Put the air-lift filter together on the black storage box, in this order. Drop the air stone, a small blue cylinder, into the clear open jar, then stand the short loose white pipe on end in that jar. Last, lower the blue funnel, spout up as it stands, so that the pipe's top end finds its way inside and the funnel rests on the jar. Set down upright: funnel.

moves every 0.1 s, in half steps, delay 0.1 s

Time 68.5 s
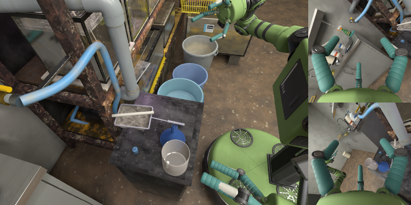C552 R534577388415507447450524583102e605622461 L512577267416507553551543575102e568642232

hold
R500506500 L500506500
R500520500e500518500 L500520500e500520500
R500538500e500538500 L500538500e500538500
R500554500e502554500 L500554500e500554502
R498560500e504558501 L500560500e501560504
R500560500e504558501 L500560500e501560504
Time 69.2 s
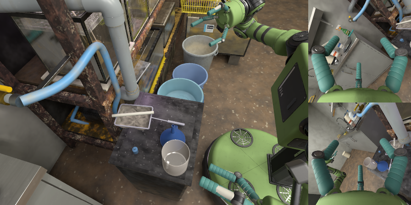C552 R534582388415507447450525583102e605628461 L512582267416507553551543575102e568648232

R500550500e498550500 L500550500e500550498
R500532500e492536499 L500532500e497532491
hold
L500502500
hold
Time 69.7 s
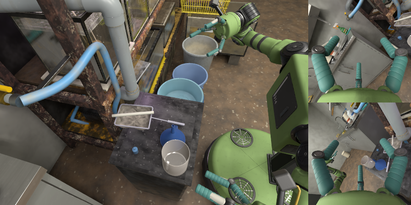C552 R533592388415507447450525583102e605638461 L512592267416507553551543575102e568657232

hold
hold
R496504499502500500460
R477516489514498504460
R455536477527494508460
R440566455545490513467
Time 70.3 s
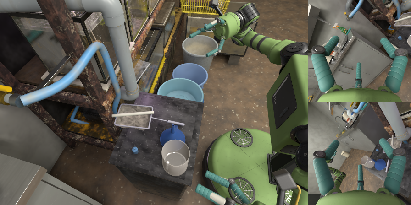C552 R533593387415508447450523584093e604638461 L512592267416507553551543575102e568657232

R436592438556488516500
R434608428564486520500
R428612427568482520500
R422610426568480520500
R420610427568478520500
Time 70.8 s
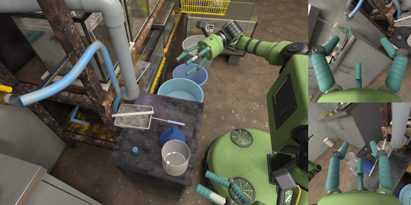C552 R518611375419520445442482579060e593642454 L512592267416507553551543575102e568657232

R418610427567476522500
R418610427566472522500
R418608429565470522500e441488449
R419608429564468522500
R419608429563466524500
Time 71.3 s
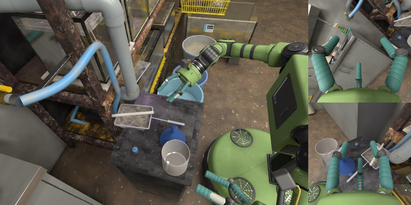C552 R501635359425536444436440547060e580644443 L512592267416507553551543575102e568657232

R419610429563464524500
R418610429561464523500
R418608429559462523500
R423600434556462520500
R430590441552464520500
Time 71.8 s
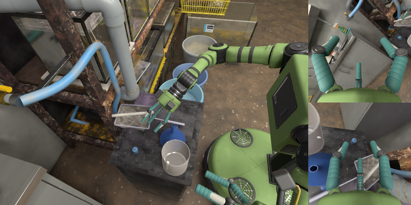C552 R483659343433550445442419496060e566640427 L512592267416507553551543575102e568657232

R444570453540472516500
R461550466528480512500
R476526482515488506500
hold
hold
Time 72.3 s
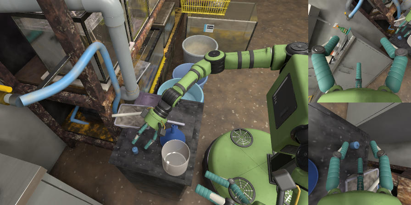C552 R472674334439559447455419462060e559637410 L512592267416507553551543575102e568657232

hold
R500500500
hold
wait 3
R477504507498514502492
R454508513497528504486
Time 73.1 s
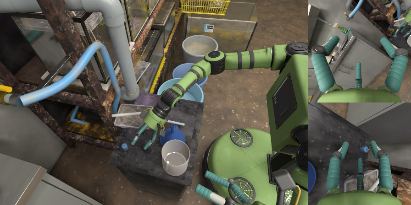C552 R471674333439559447456419461060e559637410 L512592267416507553551543575102e568657232

R433516514497538506500
R426522509497538506500
R433530500497526504500
R445536490498514502500
R460536486
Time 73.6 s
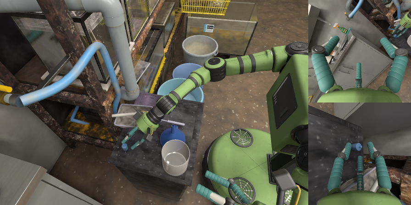C552 R459677336427556461451417474046e557638398 L512592267416507553551543575102e568657232

R470528485
R481518491
hold
hold
hold
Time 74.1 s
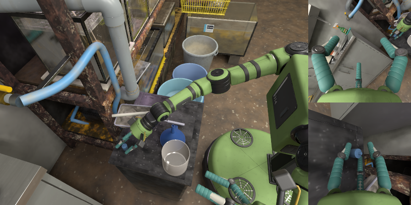C552 R453683333426556462450417475046e558639383 L512592267416507553551543575102e568657232

hold
R500502498500500500471
hold
hold
hold
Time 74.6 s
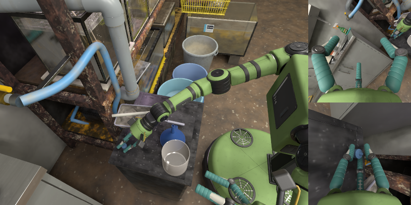C552 R452683333426556462450417475027e558639382 L512592267416507553551543575102e568657232

hold
hold
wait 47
R500474500
R502444500
R510406498500498500500
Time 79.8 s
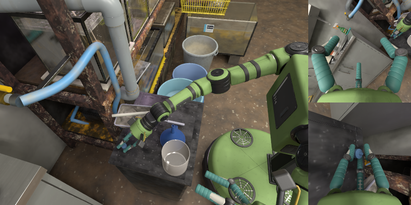C552 R452681333426555462451417475027e558639383 L512592267416507553551543575102e568657232

R523384493500496500500
R536372487500494500500
R549372483500492500500
R572390476500490500500
R596414468500488500500
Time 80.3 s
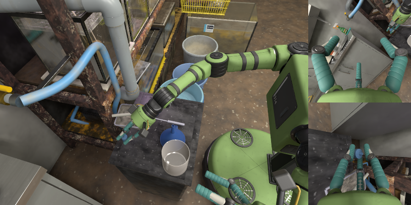C552 R459656331427555460452417473027e555628396 L512592267416507553551543575102e568657232

R615448460500488500500
R628474456500488498500
R632492453500488498500
R632498453500486498500
R624492456500488498500
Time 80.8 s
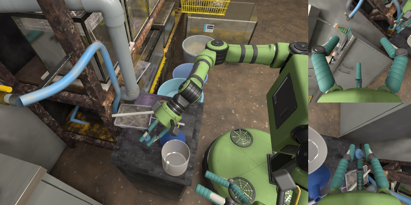C552 R485646322431555454454417469027e557622409 L512592267416507553551543575102e568657232

R609484462500488498500
R583478470
R558478480500494500500
R530486488500496500500
R513494494
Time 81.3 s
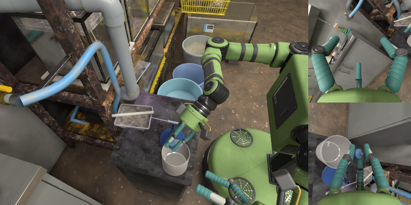C552 R504643315434555449456417466027e557621412 L512592267416507553551543575102e568657232

hold
hold
hold
R500500500
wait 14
R500516500
R500536500
R502556500
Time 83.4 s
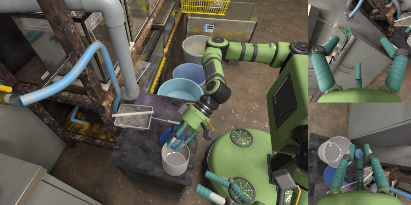C552 R505643315434555449456417466027e557621412 L512592267416507553551543575102e568657232

R502562500
R502556500
R502542500500500500511
R502526500
hold
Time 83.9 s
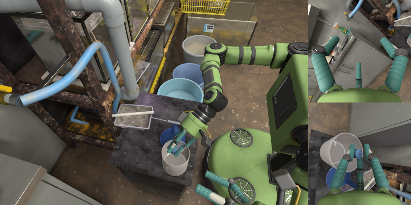C552 R505654315434555449456417466030e558628412 L512592267416507553551543575102e568657232

hold
R500498500
R502484502
R503466505
R505448505
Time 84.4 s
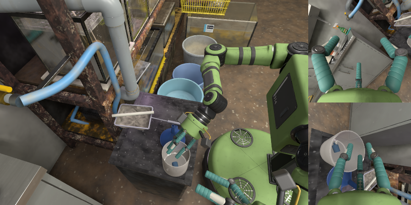C552 R505655315434555449456417466038e558629412 L512592267416507553551543575102e568657232

R507440505
R505448505
R505462505
R504480503
hold
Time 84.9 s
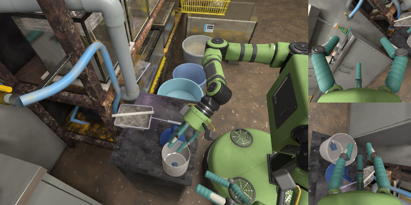C552 R507645316434556449456417466038e558623413 L512592267416507553551543575102e568657232

hold
R500500500
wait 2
R488502525500512498516
R478504553503526494500
R464504592503536492500
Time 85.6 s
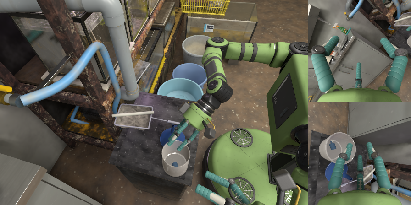C552 R506643318433556451455417467048e558622414 L512592267416507553551543575102e568657232

R455502615505540493500
R448502632503540492500
R447502636503538492500
R447504636503538492500
R450508632503536492500
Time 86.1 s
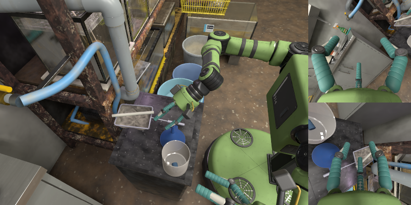C552 R496644344426561473442421480054e561620423 L512592267416507553551543575102e568657232

R453530622503534494500
R457558611501530494500
R467584588501524494500
R476592565501520496500
R486580540502514498500
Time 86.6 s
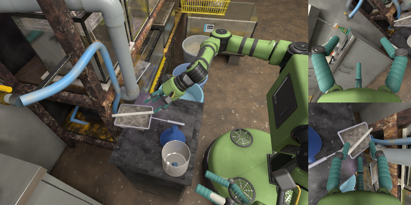C552 R487654368425565491435424493054e566624432 L512592267416507553551543575102e568657232

R490558525
R494532511500504500500
hold
hold
hold
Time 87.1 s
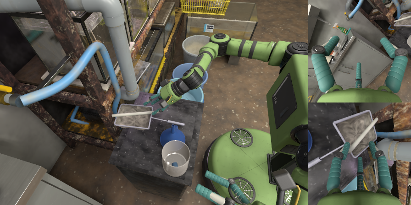C552 R485664373425565495435424496054e568630433 L512592267416507553551543575102e568657232

hold
R500500500
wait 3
R490514501500500500486
R480530499
R470544498502500498500
R468546497
R470538500
R476528498
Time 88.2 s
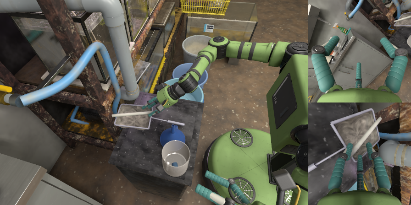C552 R481670372425566496434425496040e566633430 L512592267416507553551543575102e568657232

R486516500
R494508499
hold
hold
R500500500500500500467
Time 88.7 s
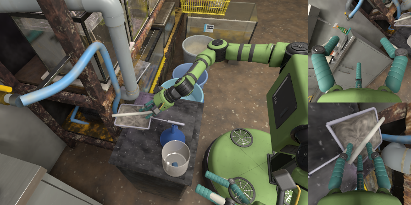C552 R478674372425566496434425496040e565635428 L512592267416507553551543575102e568657232

hold
hold
hold
hold
hold
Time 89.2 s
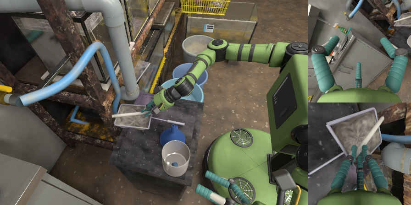C552 R478674372425566496434425496016e565635428 L512592267416507553551543575102e568657232

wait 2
R508474501
R516442500498502500500
R523400497490506499500e501444518
R530376490480510497500e500438514
R529362484468518495500
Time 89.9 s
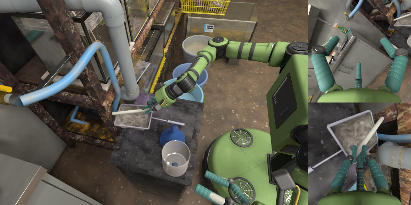C552 R480666372425566495434425498016e566631430 L512592267416507553551543575102e568657232

R530358476460524494500
R528358474455528491500
R529358470453528491500
R531362466449530488500
R534372461444534486500
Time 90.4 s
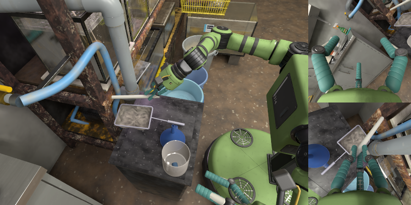C552 R486635368427567489433432530016e565618430 L512592267416507553551543575102e568657232

R534394450440538483500
R535420441436542480500
R534450434436544478500
R535470430437544476500
R533486428437544473500
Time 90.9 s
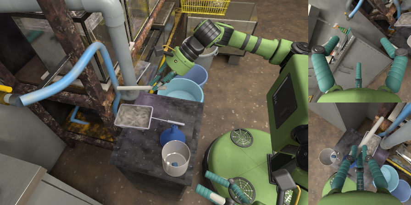C552 R494614356431569479442464573016e562610422 L512592267416507553551543575102e568657232

R533494426438544471500
R532498424440546469500
R534500424440546467500
R534502424442546465500
R534502424443546463500
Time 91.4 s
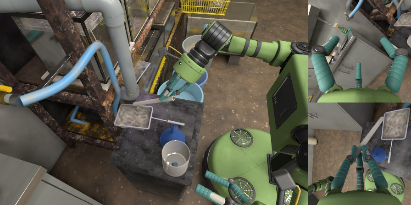C552 R501612340437571468469514594016e558611411 L512592267416507553551543575102e568657232

R534500424445548462500
R534500424447548460500
R535502426450548458500
R535502428450548458500e495500451
R534504432454548459500e498492459
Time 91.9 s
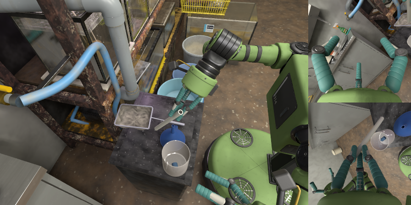C552 R508612324446574459512555583016e555614399 L512592267416507553551543575102e568657232

R533502438458544459500e500482472
R527504452467536467500e501486480
R519502466476526474500
R511502483
R505500493
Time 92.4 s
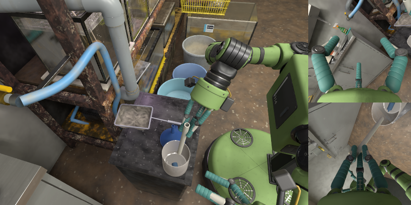C552 R515613312453575453550566555016e555612392 L512592267416507553551543575102e568657232

R500500498498502498500
R500500500
hold
hold
hold
R498522502
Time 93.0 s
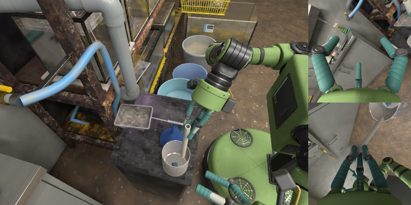C552 R515613311454575453554566552016e555612392 L512592267416507553551543575102e568657232

R498546502498500498500
R498580500
R500600500
R502614498
R505616497
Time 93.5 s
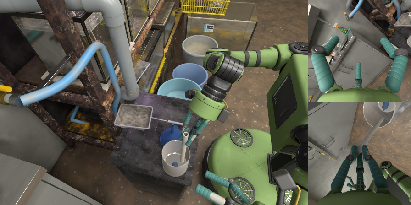C552 R515627311454575452555566551016e555620394 L512592267416507553551543575102e568657232

R505600497
R507580495
R507556495
R507540495
R505526497
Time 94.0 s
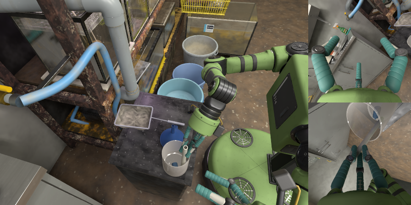C552 R516645310454575452555566552016e556633398 L512592267416507553551543575102e568657232

R502518498
hold
R500504500500500500520
hold
hold
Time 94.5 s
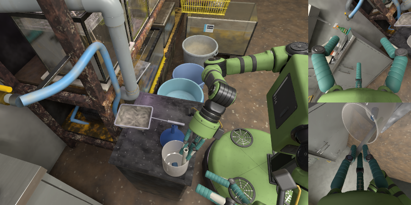C552 R517648309454575452555566552027e557636398 L512592267416507553551543575102e568657232

hold
hold
hold
hold
R512480512
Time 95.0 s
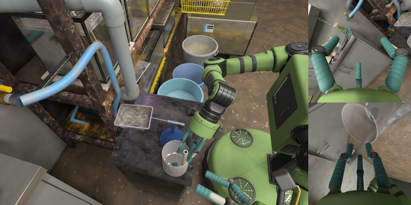C552 R517648309454575452555566552036e557636398 L512592267416507553551543575102e568657232

R522458526500498502518
R530446545505492509500
R528454559513484520500
R510482570523470534500
R490510579534460545500
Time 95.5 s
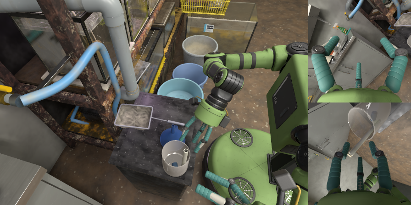C552 R521640317452574453546567557054e557632404 L512592267416507553551543575102e568657232

R472524591541456553500
R467526600544456555500
R467528602545458553500
R470534595546460547500
R477540571537470536500
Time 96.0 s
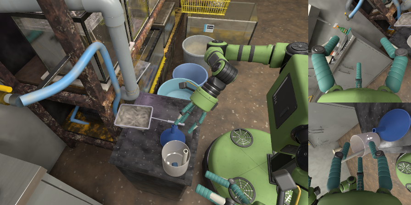C552 R516645338439566457499554584054e563632424 L512592267416507553551543575102e568657232

R485540548528480526500
R492528525
R498514512507496507500
R500504502
hold
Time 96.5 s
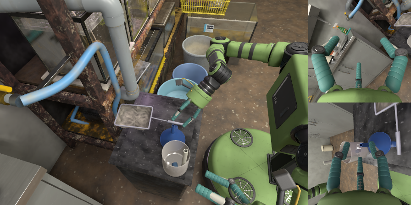C552 R513651346434563459481538590054e569634434 L512592267416507553551543575102e568657232

hold
hold
hold
hold
hold
R491514495500500498486
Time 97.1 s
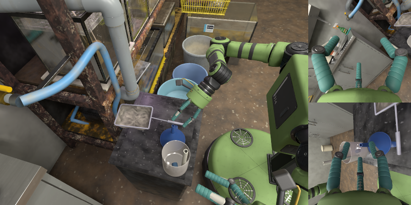C552 R513651346434563459481538590054e569635434 L512592267416507553551543575102e568657232

R482528487
R472542482
R471544479498498500500
R474538482
R478528487
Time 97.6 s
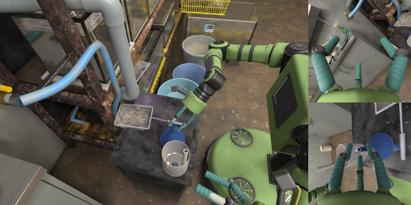C552 R509658343435564459481539590040e568638431 L512592267416507553551543575102e568657232

R487516492
hold
hold
R500500500
R500500500500502500467
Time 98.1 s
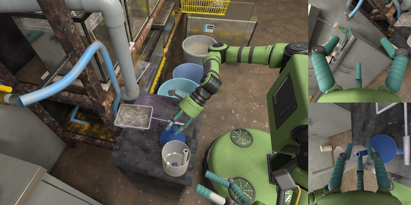C552 R506661342435563458481539590040e568640429 L512592267416507553551543575102e568657232

hold
hold
hold
hold
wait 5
R500498500500514500500
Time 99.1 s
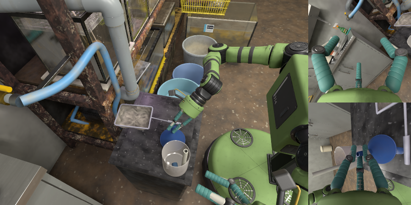C552 R506661342434563459481539590018e567640429 L512592267416507553551543575102e568657232

R500492502500530500500e482492471
R500470502500542500500
R497442506502544500500
R499408508500532500500
R499382510500516500500
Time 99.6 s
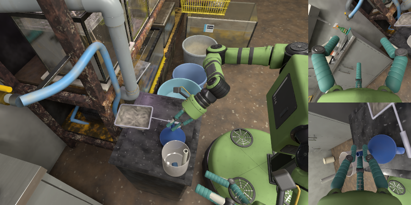C552 R506655342427563475503539592018e564638423 L512592267416507553551543575102e568657232

R501368508500500500500
R501364504500488500500
R503366492500468500500
R505370482500450500500
R506380475500438500500
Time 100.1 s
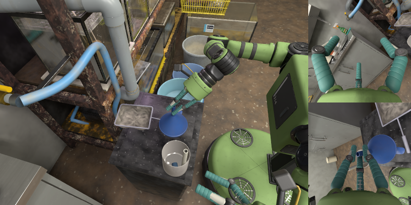C552 R506627343429564471497539592018e560623420 L512592267416507553551543575102e568657232

R508392473500436502500
R507416477498448502500
R507440483498462502500
R503466490498478502500
hold
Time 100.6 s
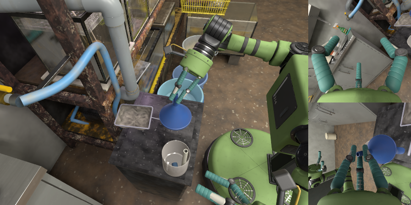C552 R508607338446564445462539584018e561614420 L512592267416507553551543575102e568657232

hold
hold
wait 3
R504502472502492500500
R511502439502482500500
R522502396502470500500
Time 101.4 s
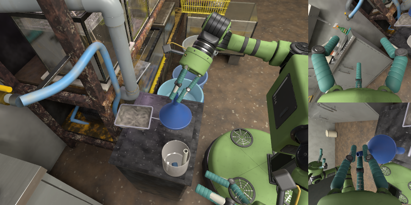C552 R508606337447563443459539582018e560613420 L512592267416507553551543575102e568657232

R527504375500462500500
R528514367500460500500
R526532379500462500500
R516560419500474500500
R503582464498486498500
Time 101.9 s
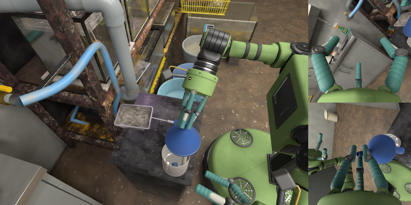C552 R513608312464564432439538569018e556612403 L512592267416507553551543575102e568657232

R485584504493496491500
R473570520490498484500
R468550528487500480500
R468536528487500480500
R470524526487502480500
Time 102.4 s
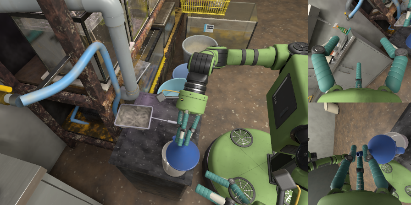C552 R510624310473563427438546563018e556624403 L512592267416507553551543575102e568657232

R472518522487500480500
R477514517490500484500
R482512513
R488510510499500496500
R491506507
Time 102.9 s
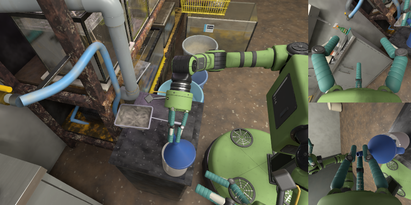C552 R505628314481559422445559559018e556629404 L512592267416507553551543575102e568657232

R493506507
R493506505
R495506503
R496506501500502500518
hold
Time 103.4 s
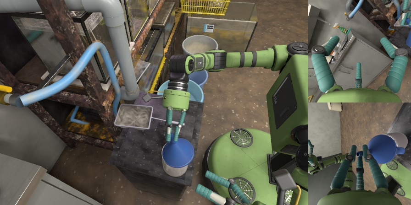C552 R503629315482559422445560558018e556629404 L512592267416507553551543575102e568657232

hold
hold
hold
hold
hold
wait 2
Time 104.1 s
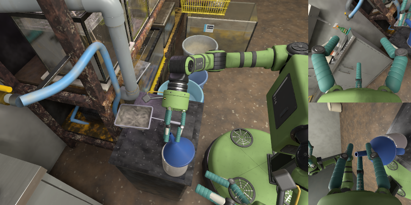C552 R503630315481560422446560559037e556629404 L512592267416507553551543575102e568657232

hold
R500498498502494498500
R503498496503490496500
R503496496503488494500
R503498494503490494500
hold
R500498498502496498500
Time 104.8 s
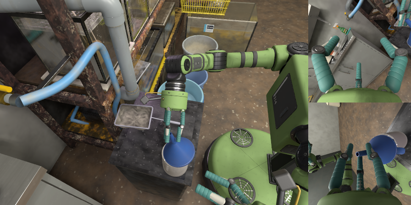C552 R503629315487561422444560557037e556627401 L512592267416507553551543575102e568657232

hold
hold
hold
R500500500500500500470
hold
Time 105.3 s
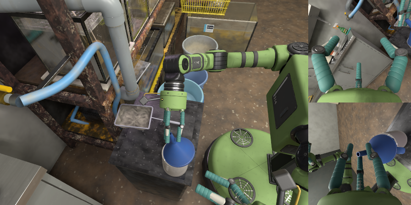C552 R503629315489562422443560556037e556626400 L512592267416507553551543575102e568657232

hold
hold
hold
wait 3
R500500502498506502500
R500500502497512504500
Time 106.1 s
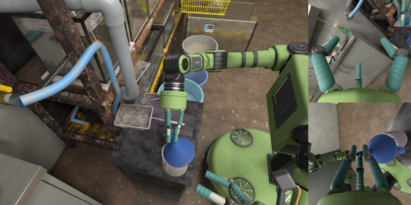C552 R503629315489562422443560556018e556626400 L512592267416507553551543575102e568657232

R499500504497516504500
R499500504497514504500
R500500502497510504500
R502502500
hold
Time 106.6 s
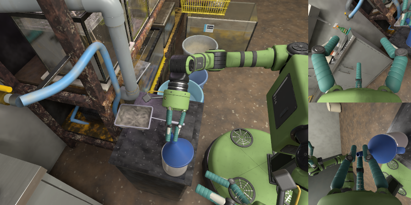C552 R503629315480560423447560560018e556628404 L512592267416507553551543575102e568657232

hold
hold
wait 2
R500502500500500498519
hold
hold
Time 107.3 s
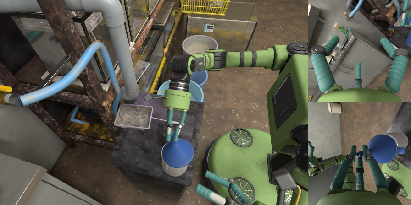C552 R504629315479560423447560560023e556629405 L512592267416507553551543575102e568657232

R500498500
hold
hold
hold
R504484515
R508466529
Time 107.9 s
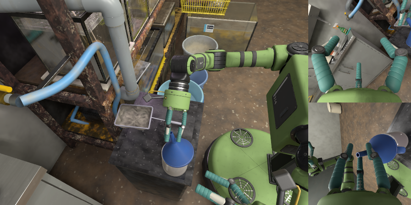C552 R503629315480560423448560560037e556629405 L512592267416507553551543575102e568657232

R511442548
R516428557
R515416561
R516414557
R513428546
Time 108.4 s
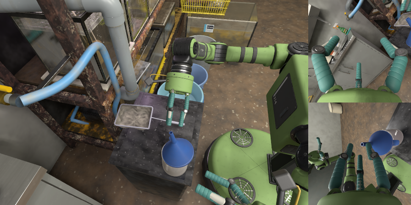C552 R506617325480560423448560560037e557623411 L512592267416507553551543575102e568657232

R509446534
R506472517
hold
R500498502
hold
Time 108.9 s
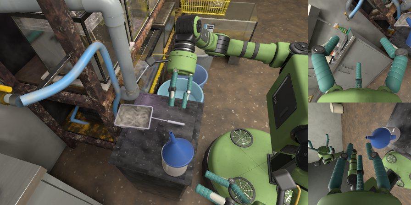C552 R508606332480560423448560560037e558616414 L512592267416507553551543575102e568657232

hold
R500500500
hold
hold
hold
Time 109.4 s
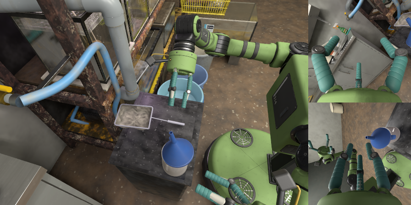C552 R508606332480560423448560560037e558616414 L512592267416507553551543575102e568657232

hold
hold
hold
hold
hold
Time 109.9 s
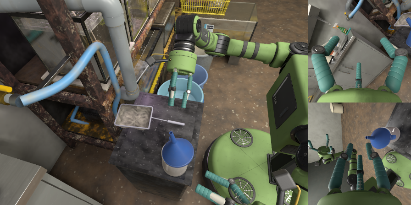C552 R508606332480560423448560560037e558616414 L512592267416507553551543575102e568657232

done
